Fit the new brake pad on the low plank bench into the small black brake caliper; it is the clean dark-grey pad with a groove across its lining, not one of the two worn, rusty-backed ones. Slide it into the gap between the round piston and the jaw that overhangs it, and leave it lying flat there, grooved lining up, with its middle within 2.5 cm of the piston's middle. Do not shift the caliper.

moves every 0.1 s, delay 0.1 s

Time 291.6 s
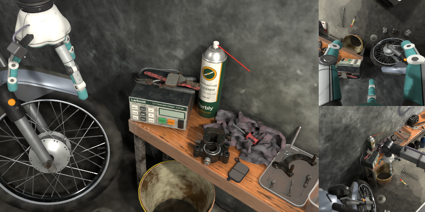C542 R448598381500600500423500563142t500418647i571541647m429541647e439536358

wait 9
R501500500
R506500500t500504500i497498500m503498500
R512500500500501500500t500507500i494496500m506497500
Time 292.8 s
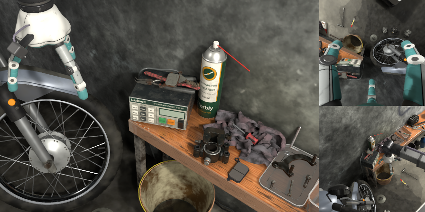C542 R448598381500600500423500563142t500418647i571541647m429541647e439536358

R520500499500502500500t500510500i492495500m508495500
R527500499500503500500t500510500i491495500m509495500
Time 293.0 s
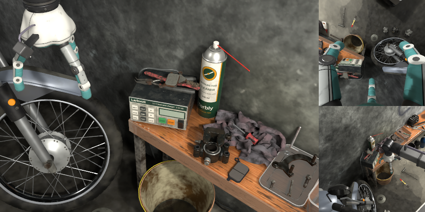C542 R452598381500600500423500564134t500425647i565537647m435537647e443536358

R535500499500504500500t500509500i491495500m509495500
R542500499500504500500t500507500i491495500m509495500
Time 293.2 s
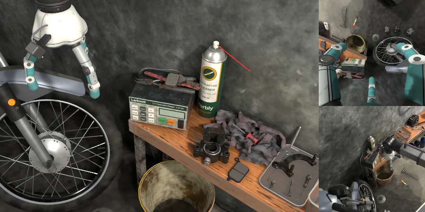C542 R457598381500600500425500566124t500430647i561535647m439535647e445536358

R548500499500504500500t500505500i491495500m509495500
R552500499500505500500t500505500i491495500m509495500
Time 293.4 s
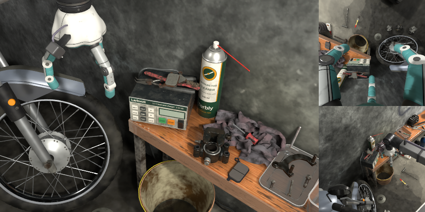C542 R466598381499600500427499568113t500435647i555532647m445532647e453536359

R554500498500505499500t500506500i491495500m509495500
R555500498500505499500t500507500i491495500m509494500
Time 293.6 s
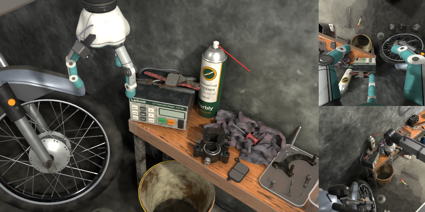C542 R480598381499600500430499571100t500439647i549528647m451528647e467536360

R556500498500505499500t500508500i490495500m510494500
R556500499500506500500t500508499i490494497m510494497
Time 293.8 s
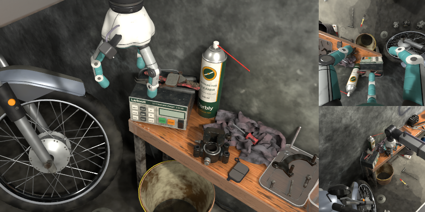C542 R492598381500600500432499574089t500443647i543525647m457525647e478536361

R556500499500506500500t500508499i490494493m510494493
R555500499500505500500t500508500i490494490m510495490
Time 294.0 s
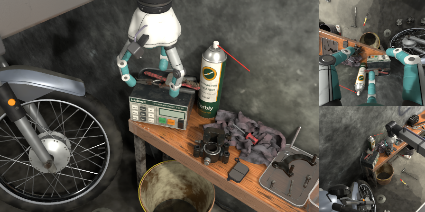C542 R501598381499600500435499576078t500447647i538522646m462522646e483536361

R555500498500505499500t500508499i491495488m509495488
R555500498500505499500t500510495i496498494m504498494
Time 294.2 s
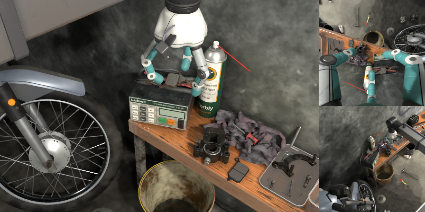C542 R512598381499600500438499578065t500452646i531518639m469518639e494536362

R555500498499505500500t500511491i498499496m502499496
R554500499499505500500t500511488
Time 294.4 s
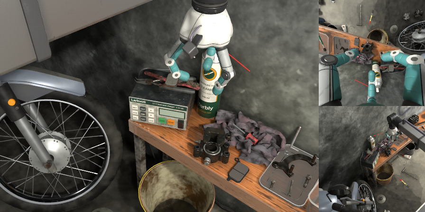C542 R524598380500600500441499580055t500459643i528516634m472516634e504536362

R550500499500505499500t500509494i496498497m504498497
R544500499500505499500t500510499i488493493m512493493
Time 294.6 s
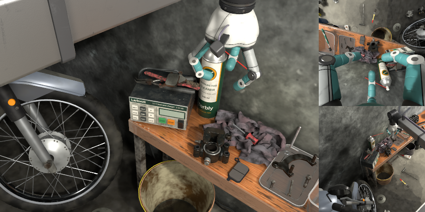C542 R535598381499600500444500583050t500466636i528516633m472516633e515536363

R538500499500504500500t500498502i500500499m500500499
R532500500500503500500t500498497i503502502m497502502
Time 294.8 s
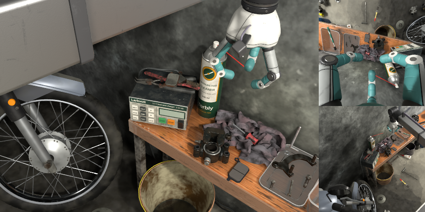C542 R544598380500600500447500585037t500471636i522513630m478513630e524536364

R523500499
R516500499500501499500
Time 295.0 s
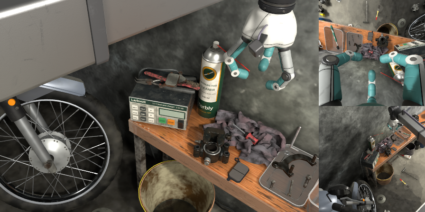C542 R551598380499600500448500586046t500468634i526515632m474515632e533536364

R508500500
R503500500500501500500i501500500m499500500
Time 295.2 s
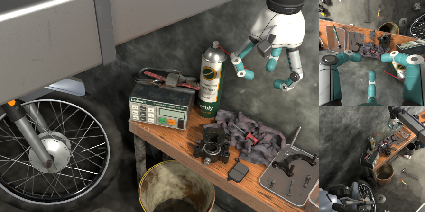C542 R553598380500600500448500586047t500468633i527516633m473516633e534536364

hold
hold
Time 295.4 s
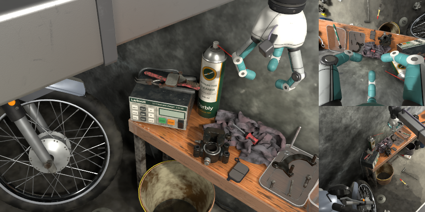C542 R553598380500600500449500586048t500468633i527516633m473516633e535536364

hold
R500503500
R500508500e499508500
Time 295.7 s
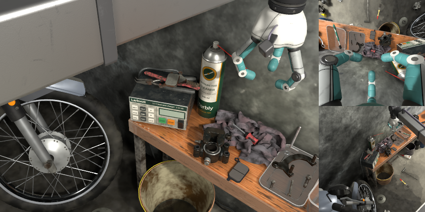C542 R553598380500600500449500586048t500468633i528516633m472516633e535536364

R500514500e499514500
R500519500e499519500
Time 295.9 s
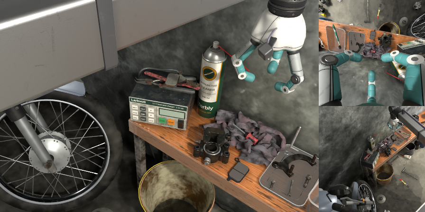C542 R553600380500600500449500586048t500468633i528516633m472516633e535537364

R500524500e500522500
R500529500e500523500
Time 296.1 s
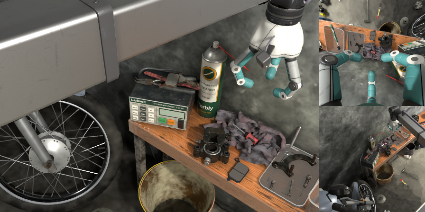C542 R553604380500600500449500586048t500468633i528516633m472516633e535541364

R500530500e500523500
R500529500e500523500
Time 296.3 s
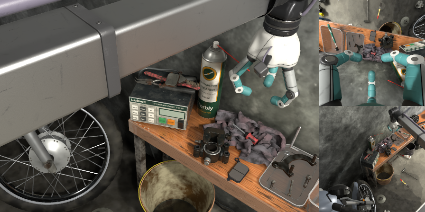C542 R553609380500600500449500586048t500468633i528516633m472516633e535546364

R500530500e500523500
R500529500e500523500
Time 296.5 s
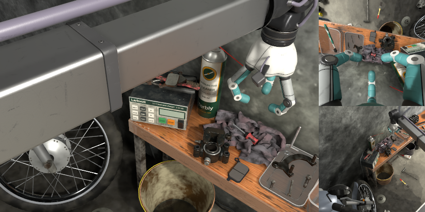C542 R553615380500600500449500586048t500468633i528516633m472516633e535554364

R500529500e500523500
R500530500e500523500
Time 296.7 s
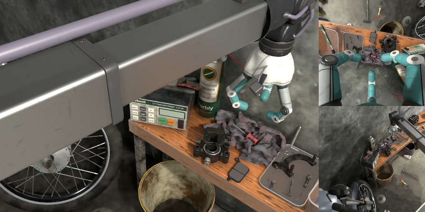C542 R553619380500600500449500586048t500468633i528516633m472516633e535556364

R500530500e500523500
R500529500e500523500
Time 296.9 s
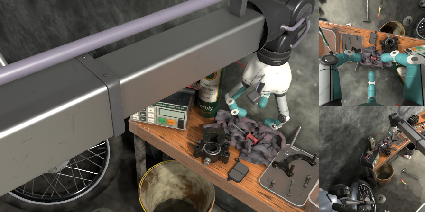C542 R553624380500600500449500586048t500468633i528516633m472516633e535561364

R500529500e500523500
R500529500e500523500
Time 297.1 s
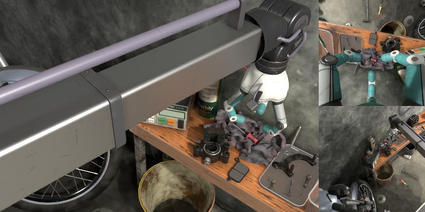C542 R553629380500600500449500586048t500468633i528516633m472516633e535566364

R500529500e500523500
R500530500e500523500
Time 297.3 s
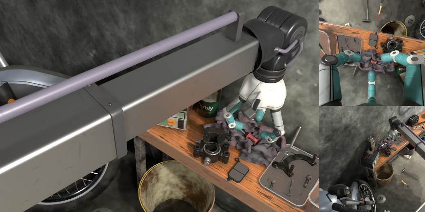C542 R553635380500600500449500586048t500468633i528516633m472516633e535574364

R500529500e500523500
R500528500e500523500
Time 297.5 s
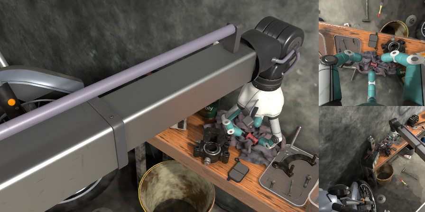C542 R553639380500600500449500586048t500468633i528516633m472516633e535576364

R500525500e500523500
R500519500e500519500
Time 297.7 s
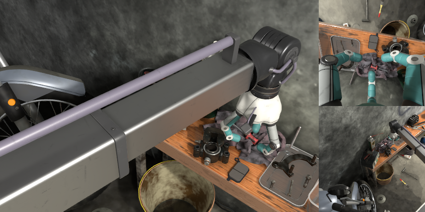C542 R553644380500600500449500586048t500468633i528516633m472516633e535581364

R500510500e500510500
hold
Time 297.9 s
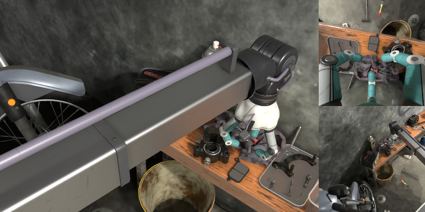C542 R553648380500600500449500586048t500468633i528516633m472516633e535586364

hold
R498500503
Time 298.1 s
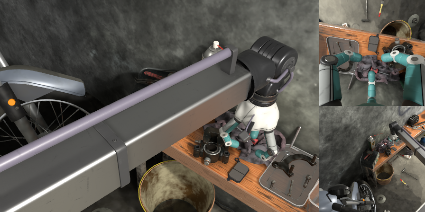C542 R553648380500600500449500586048t500468633i528516633m472516633e535586364

R497500505500501500500
hold
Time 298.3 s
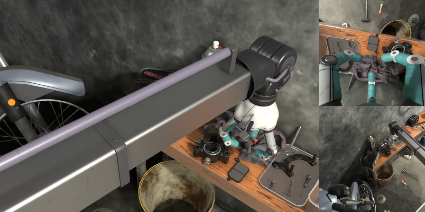C542 R553648381500600500449500586048t500468633i528516633m472516633e535586365

hold
hold
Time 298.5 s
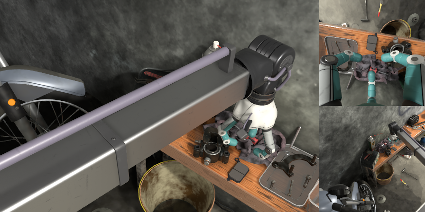C542 R552648382500600500450500587048t500468633i528516633m472516633e534586366

R500501500
R500507500e500507500
R500516500e500516500
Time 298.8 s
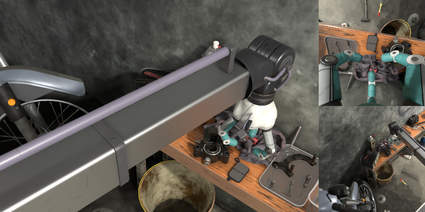C542 R552649382500600500450500587048t500468633i528516633m472516633e534587366

R500524500e500522500
R500529500e500524500
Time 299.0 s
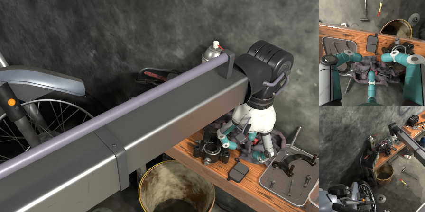C542 R552653382500600500450500587048t500468633i528516633m472516633e534592366

R500529500e500523500
R500529500e500523500
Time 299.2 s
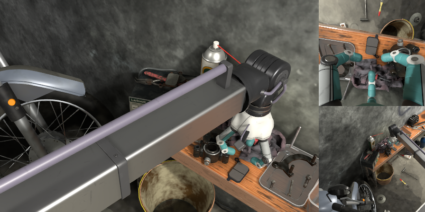C542 R552657382500600500450500587048t500468633i528516633m472516633e534594365

R500530500e500523500
R500529500e500523500
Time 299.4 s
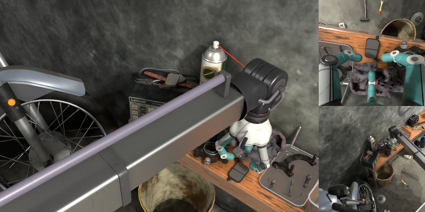C542 R552662382500600500450500587048t500468633i528516633m472516633e534600365

R500525500e500523500
R500518500e500518500
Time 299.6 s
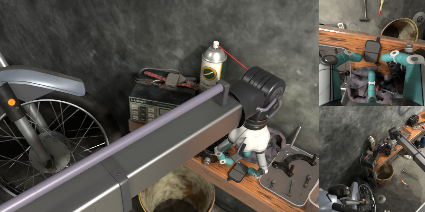C542 R552667382500600500450500587048t500468633i528516633m472516633e534605365

hold
hold
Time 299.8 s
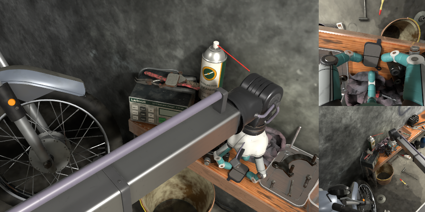C542 R552670382500600500450500587048t500468632i528516633m472515632e534609366

R501500500m500501501
hold
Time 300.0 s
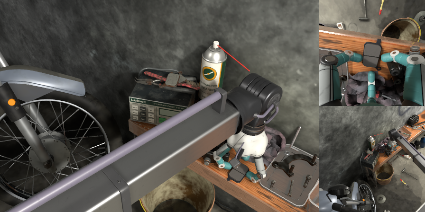C542 R552670382500600500450500587048t500468632i528516632m473515632e534609366

Ri500501500
hold
Rt500502500i498499500m502500501
Rt500504500i496498500m504498501
hold
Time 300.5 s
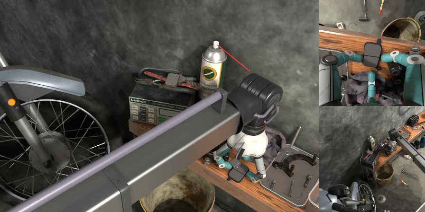C542 R552670382500600500450500587045t500470632i526515632m474515632e534609366

Ri496498500m503498501
Rt500504500i496498500m503498501
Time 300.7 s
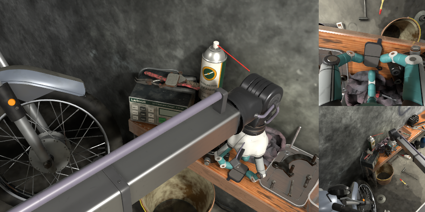C542 R552670382500600500450500587041t500471632i525514632m476514632e534609366

Rt500501500i500499500m501500501
Rt500503499i497498499m502499500
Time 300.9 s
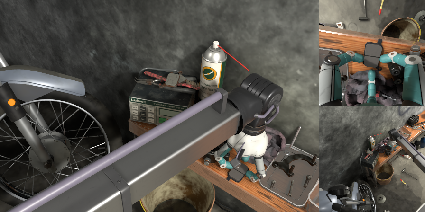C542 R552670382500600500450500587039t500472633i524515633m477513632e534609366

Rt500506498i494496497m504498498
Rt500507497i492494496m506497497
hold
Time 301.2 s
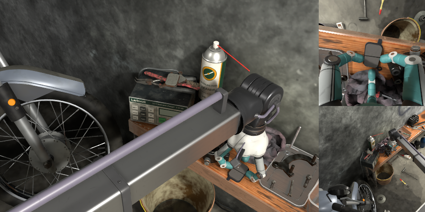C542 R552670382500600500450500587038t500472633i523515632m479512631e534609366

Rt500507497
Rm502499500
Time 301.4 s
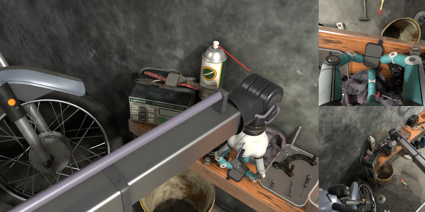C542 R552671382500600500450500586035t500473633i523516632m482511629e534609366

Ri493492496
hold
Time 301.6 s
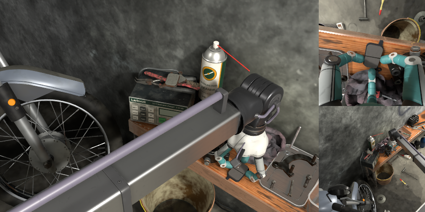C542 R552671382500600500450500586034t500473633i522517632m483510629e534609366

hold
R500499500
R500493500e500493499
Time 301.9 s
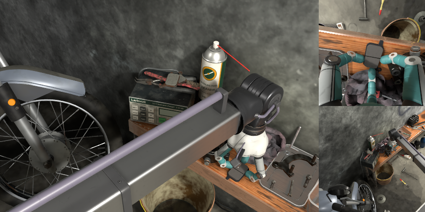C542 R552671382500600500450500586033t500473633i522517632m484510629e534609366

R500484500t500508497i492492496m501499500e500484500
R500477500e500478500
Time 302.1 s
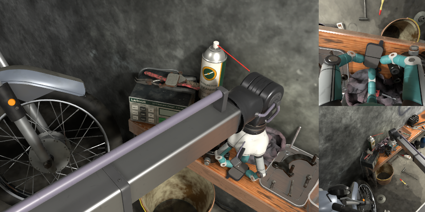C542 R552669382500600500450500586033t500473633i522517632m484510629e534608366

R500475500e500476500
R500477500e500478500
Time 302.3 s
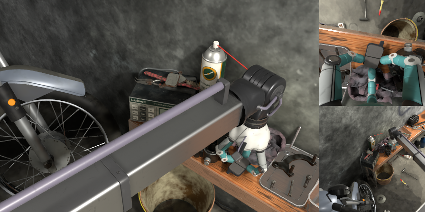C542 R552663382500600500450500586032t500474633i521518633m484509629e534601366

R500484500t500507497i494491496e500485500
Rt500506497i495492496m499500500
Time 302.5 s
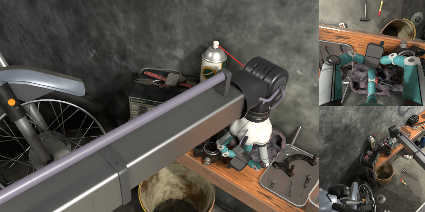C542 R552659382500600500450500587032t500474633i521518633m484509629e534597366

Ri496492497m499501501
Rt500505497m498501501
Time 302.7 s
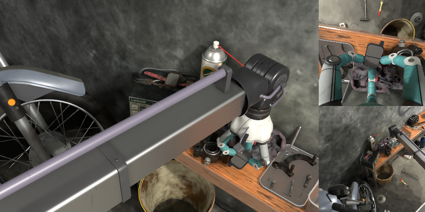C542 R552659382500600500450500587033t500474633i521518633m483509630e534597366

hold
Ri496493497
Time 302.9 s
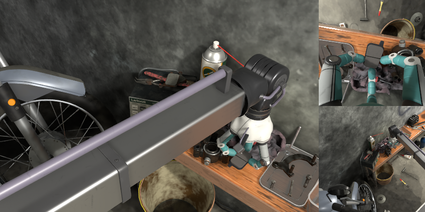C542 R552659382500600500450500587033t500474633i521517633m483510630e534597366

R499500499500502500500
R499500497500505500500i495492497
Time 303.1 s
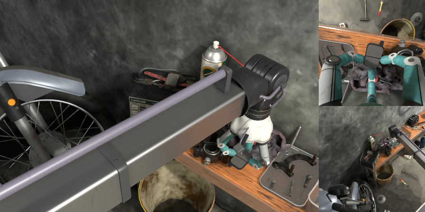C542 R552659382500600500450500587034t500474633i521517633m482510630e534597366

R498500494500509500500t500506497i495492496m501499499
R496500491500514500500i494492496
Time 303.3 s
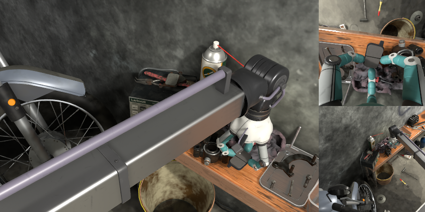C542 R552659381500600500454500589034t500474633i521517633m482510630e534597365

R495500488500519500500
R494500486500523500500m501500500
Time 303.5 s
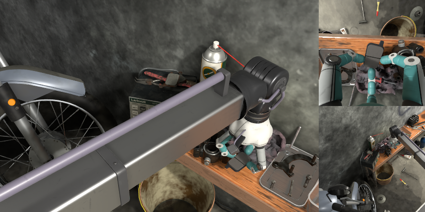C542 R551659379500600500464500593033t500474633i521517633m483510630e533597363

R493500485500527500500
R491500485500530500500
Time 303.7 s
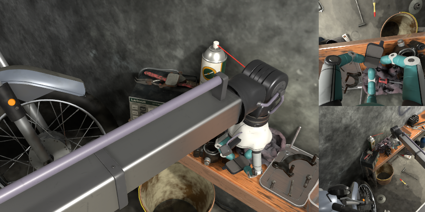C542 R550659375500600500486500599033t500474633i521517633m483510630e531597359

R491500486500532500500
R491500487500533500500
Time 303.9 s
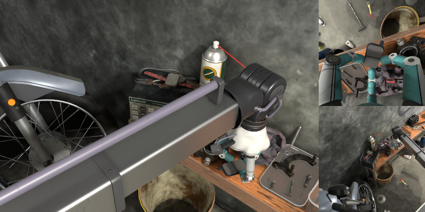C542 R548659372500600500509500600033t500474633i521517633m483510630e529597356

R490500489500533500500
R490500490500533500500t500505498i495493497m499500501
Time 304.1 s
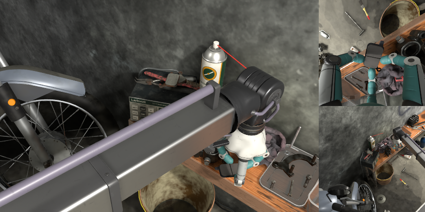C542 R546659370500600500532500595033t500474633i521517633m483510630e527597354

R490500492500532500500
R489500494500532500500
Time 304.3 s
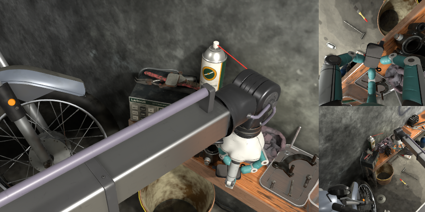C542 R544659368500600500549500587033t500474633i521517633m483510630e526597353

R489500496500533500500i496493497
R489500497500533500500m499501500
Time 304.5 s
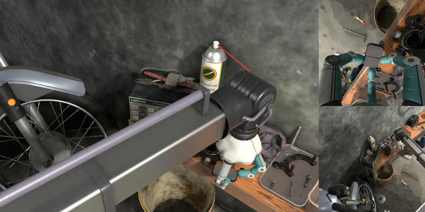C542 R542659367500600500567500574033t500474633i521517633m483510630e524597351

R489500498500533500500t500504498i497494497
R488500500500533500500m498501500
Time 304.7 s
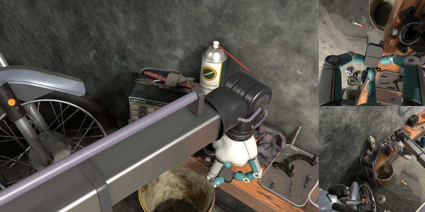C542 R540659366500600500583500556034t500474634i521517633m482510631e522597351

R488500501500533500500m499501500
R488500503500533500500t500505498i495493497m501500500
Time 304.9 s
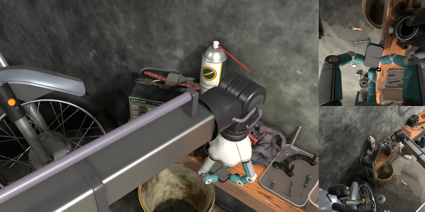C542 R537659366500600500594500535034t500473633i521517633m482511631e519597350

R488500504500533500500t500506497i494492496m502499499
R488500505501533500500t500507497m503498499
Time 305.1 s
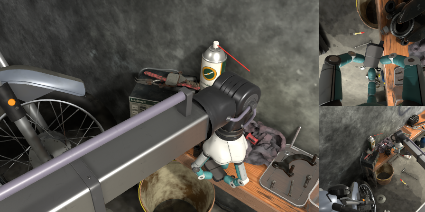C542 R534659367500600500600500506034t500473634i521517633m482511630e516597351

R488500506501532500500m502499499
R488500507500532500500t500506497m501500500
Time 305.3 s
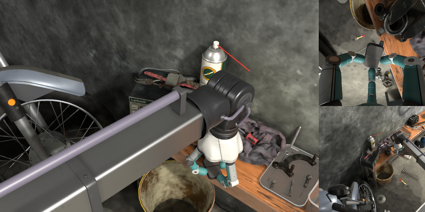C542 R532659368500600500599500483033t500474634i521517633m484510630e513597352

R488500508500533500500i495493496m499500500
R487500509500533500500m498501501
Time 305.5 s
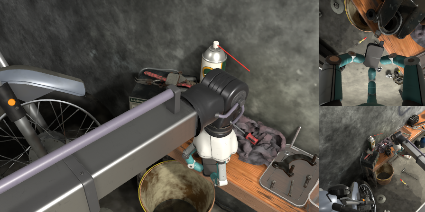C542 R529659370500600500592500460033t500474634i521517633m484510630e511597353

R487500511500532500500t500505498i496493497
R488500511500530500500
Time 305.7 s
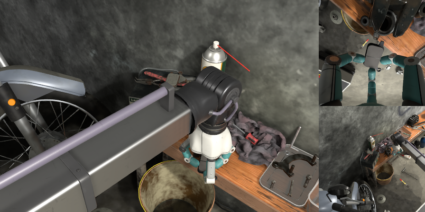C542 R527659371500600500583500445033t500474634i521518633m483510630e510597354

R489500510500528500500
R490500509500524500500
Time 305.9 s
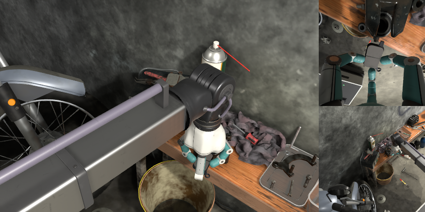C542 R525659373500600500570500429034t500474634i521517633m482510631e507597356

R492500508500519500500
R495500505501514500500
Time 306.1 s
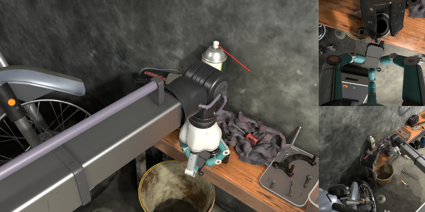C542 R522659375500600500557500418034t500474634i521517633m482510631e506597358

R497500503501509500500
R498500502500504500500
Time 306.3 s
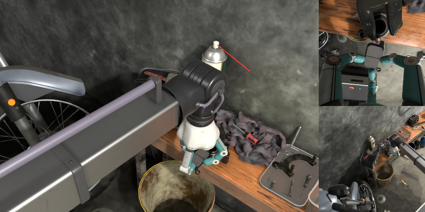C542 R522659376500600500550500413034t500474634i521517633m482510631e504597359

hold
R500500500
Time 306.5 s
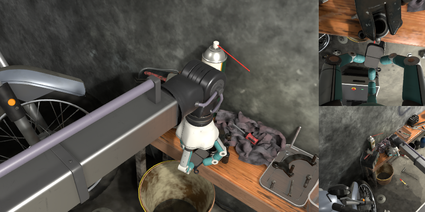C542 R521659377500600500548500412034t500474634i521517633m482510631e504597359

Rt500504497i497494497
R501500501
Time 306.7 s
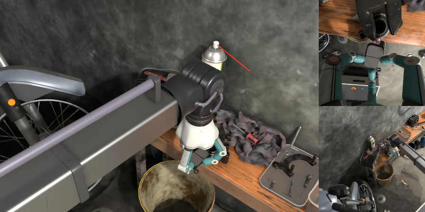C542 R521659377500600500548500412034t500474634i521517633m482510631e504597359

R503500503
R505500505500501500500t500505498i495493497m501500500
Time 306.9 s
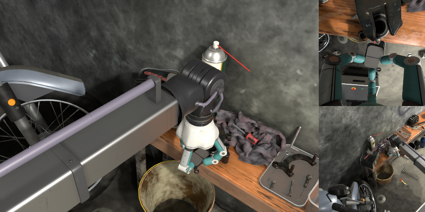C542 R521659377500600500548500412034t500474633i521517633m482510631e504597359

R507500507t500507497i494492496m502499499
R508500508500501500500i493492496
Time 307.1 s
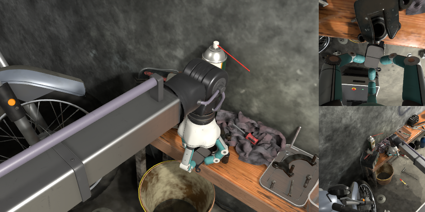C542 R523659378500600500547500412034t500473633i521517633m482510631e505597360

R509500509500501500500
R508500509t500506497i494492496
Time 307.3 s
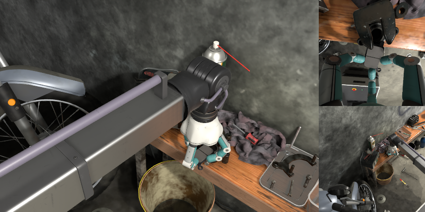C542 R524659380500600500547500412033t500474633i521518633m483510630e507597362

R507500508500501500500i495492496m499500500
R506500506t500505497i496492496
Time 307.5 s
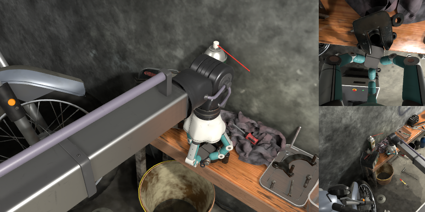C542 R526659382500600500546500411033t500474633i520518633m483510630e509597364

R505500504500501500500t500505498i497492497
R503500503m499501501
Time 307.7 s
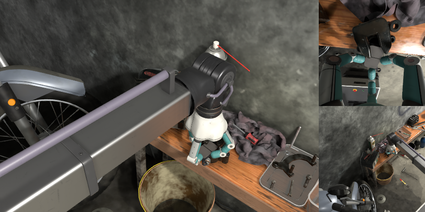C542 R527659383500600500545500411033t500474633i520518633m483510630e510597366

hold
Ri496493497
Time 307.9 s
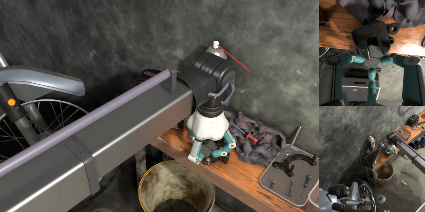C542 R528659383500600500545500411034t500473634i521517633m482510630e511597366

hold
Rt500505497i497494497
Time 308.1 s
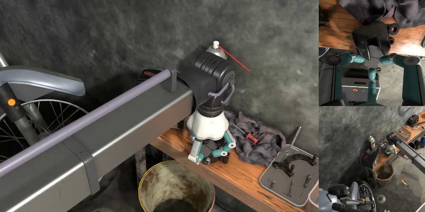C542 R528659383500600500545500411034t500473634i521517633m482510631e511597366

R500501500
R500504500e499505499
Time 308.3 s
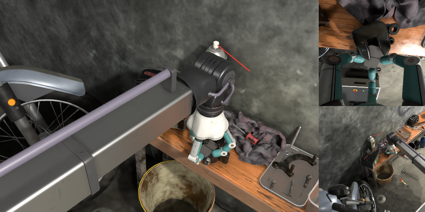C542 R528659383500600500545500411034t500473634i521517633m482511631e511597366

R500507500i496493497e499508499
R500507500t500506497i494493496m501499499e499507499
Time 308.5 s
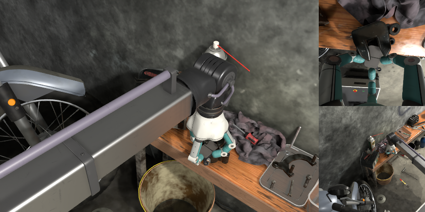C542 R528660383500600500545500411034t500474633i521517633m482511631e511599366

R500503500i494492496
hold
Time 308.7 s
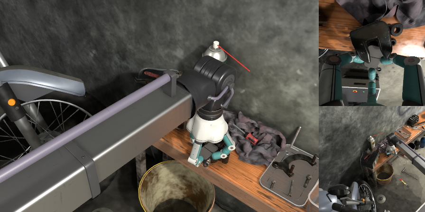C542 R528661383500600500545500411034t500474633i521517633m482510630e511599366

hold
hold
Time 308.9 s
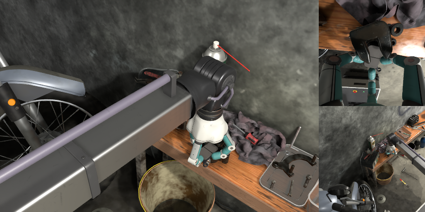C542 R528661383500600500545500411033t500474633i521517633m483510630e511600366

R501499501
R502499502
R503500503
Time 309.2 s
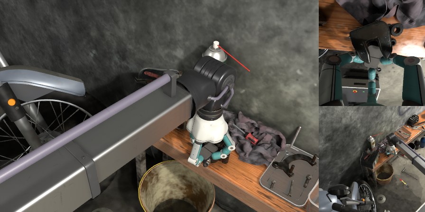C542 R528661384500600500545500411033t500474633i521517633m483510630e511599366

R504500503
R504500503500501500500
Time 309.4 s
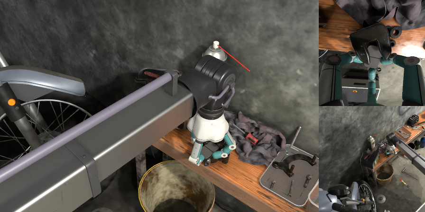C542 R528661384500600500545500411033t500474633i521517633m483510630e511599367

R503500503
R502500502
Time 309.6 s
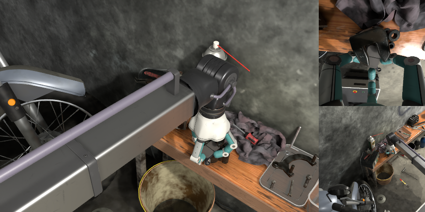C542 R529661385500600500545500411033t500474633i521517633m483510630e512599367

R501500502
hold
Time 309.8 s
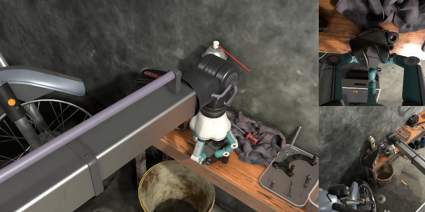C542 R530661385500600500544500410033t500474633i521517633m483510630e513599368

hold
hold
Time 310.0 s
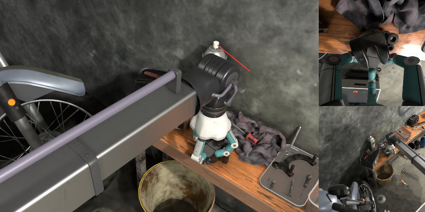C542 R530661386500600500544500410033t500474633i521517633m483510630e513599368

Rt500503499i497496498
Rt500499500i499500500
Ri501500500m499500500
Rt500499500i501501500m499501500
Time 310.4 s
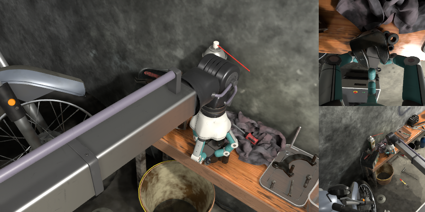C542 R530661386500600500544500410033t500474634i521518633m483510630e513599368

Rt500498500i502501500m498501500
Rt500496500i505500500m494504502
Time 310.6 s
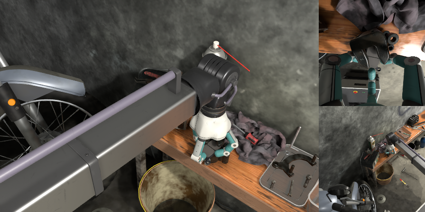C542 R530661386500600500544500410035t500472634i522518633m482510630e513599368

Rt500495500i507500502m491505503
Ri505499501m492505503
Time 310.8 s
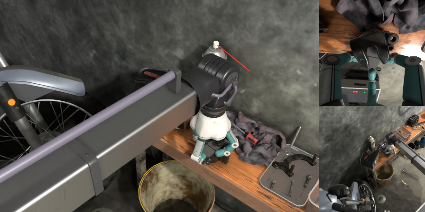C542 R530661386500600500544500410040t500470634i524518633m479512631e513599368

Ri503499500m494503502
Rm497502501
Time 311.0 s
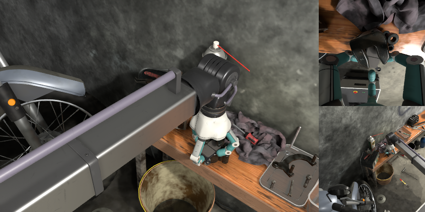C542 R530661386500600500544500410047t500468634i528517634m474515633e513599368

R500500498
R498500496
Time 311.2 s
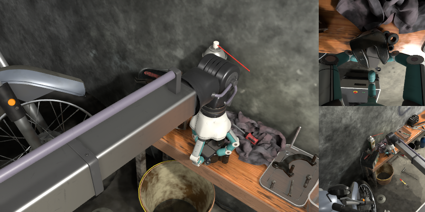C542 R530661386500600500544500410049t500468634i528517634m472516633e513599368

R497500494
R496500493
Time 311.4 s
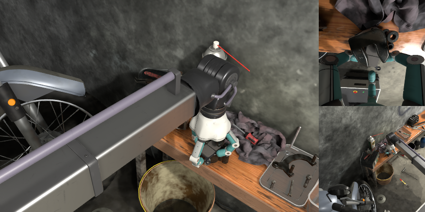C542 R529661384500600500544500410049t500468634i528517634m472516633e512599367

R497500494
hold
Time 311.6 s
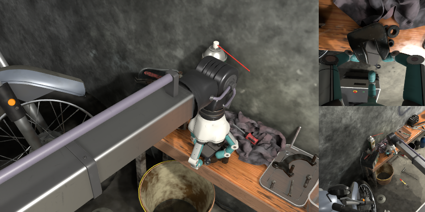C542 R528661383500600500544500410049t500468634i528517634m472516633e512599366

hold
hold
R500498500
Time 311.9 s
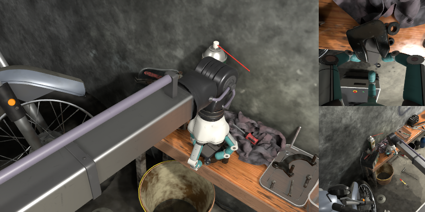C542 R528661383500600500544500410049t500468634i528517634m472516633e511599365

R500492500e499492500
R500484500e499484500
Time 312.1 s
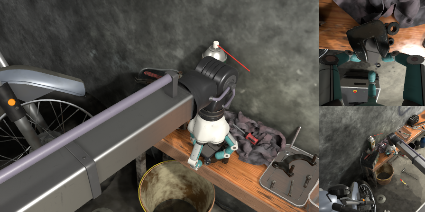C542 R528660383500600500544500410049t500468634i528517634m472516633e511599365

R500477500e499479500
R500471500e499477499
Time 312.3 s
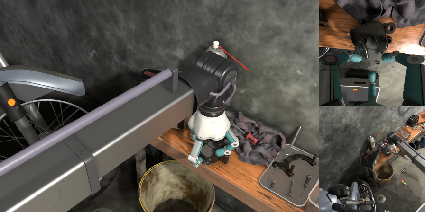C542 R528655383500600500544500410049t500468634i528517634m472516633e511594365

R500470500e499477499
R500470500e499477499
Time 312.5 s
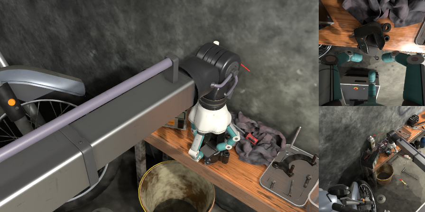C542 R528652383500600500544500410049t500468634i528517634m472516633e511591365

R500471500e499477499
R500470500e499477499
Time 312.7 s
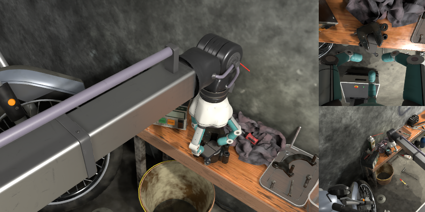C542 R528647383500600500544500410049t500468634i528517634m472516633e511586365

R500471500e499477499
R500475500e499477499
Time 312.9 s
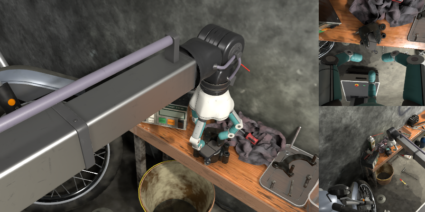C542 R528640383500600500544500410049t500468634i528517634m472516633e511579365

R500483500e499483499
hold
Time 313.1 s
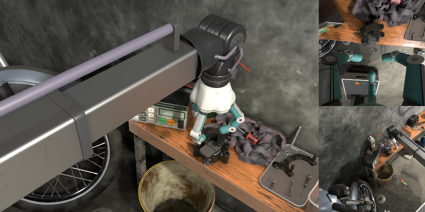C542 R528637383500600500544500410049t500468634i528517634m472516633e511576365

hold
hold
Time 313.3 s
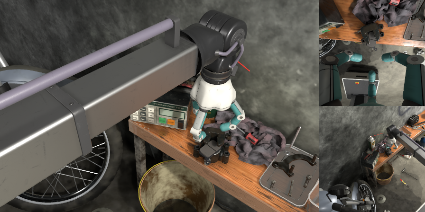C542 R528636383500600500544500410049t500468634i528517634m472516633e511574365

hold
hold
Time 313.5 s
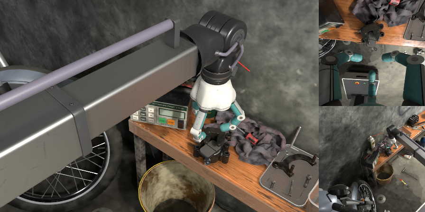C542 R528636383500600500544500410049t500468634i528517634m472516633e511574365

hold
hold
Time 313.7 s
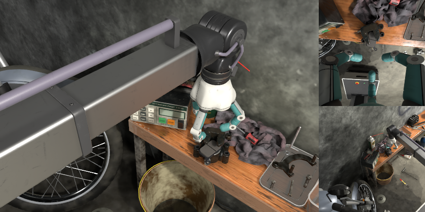C542 R528636383500600500544500410049t500468634i528517634m472516633e511575365

hold
hold
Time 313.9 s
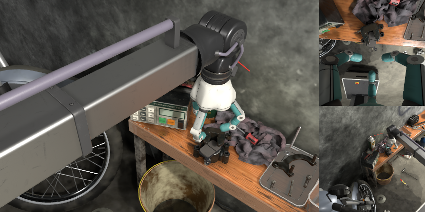C542 R528636383500600500544500410049t500468634i528517634m472516633e511575365

hold
hold
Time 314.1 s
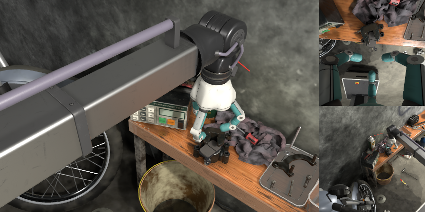C542 R528636383500600500544500410049t500468634i528517634m472516633e511575365

done
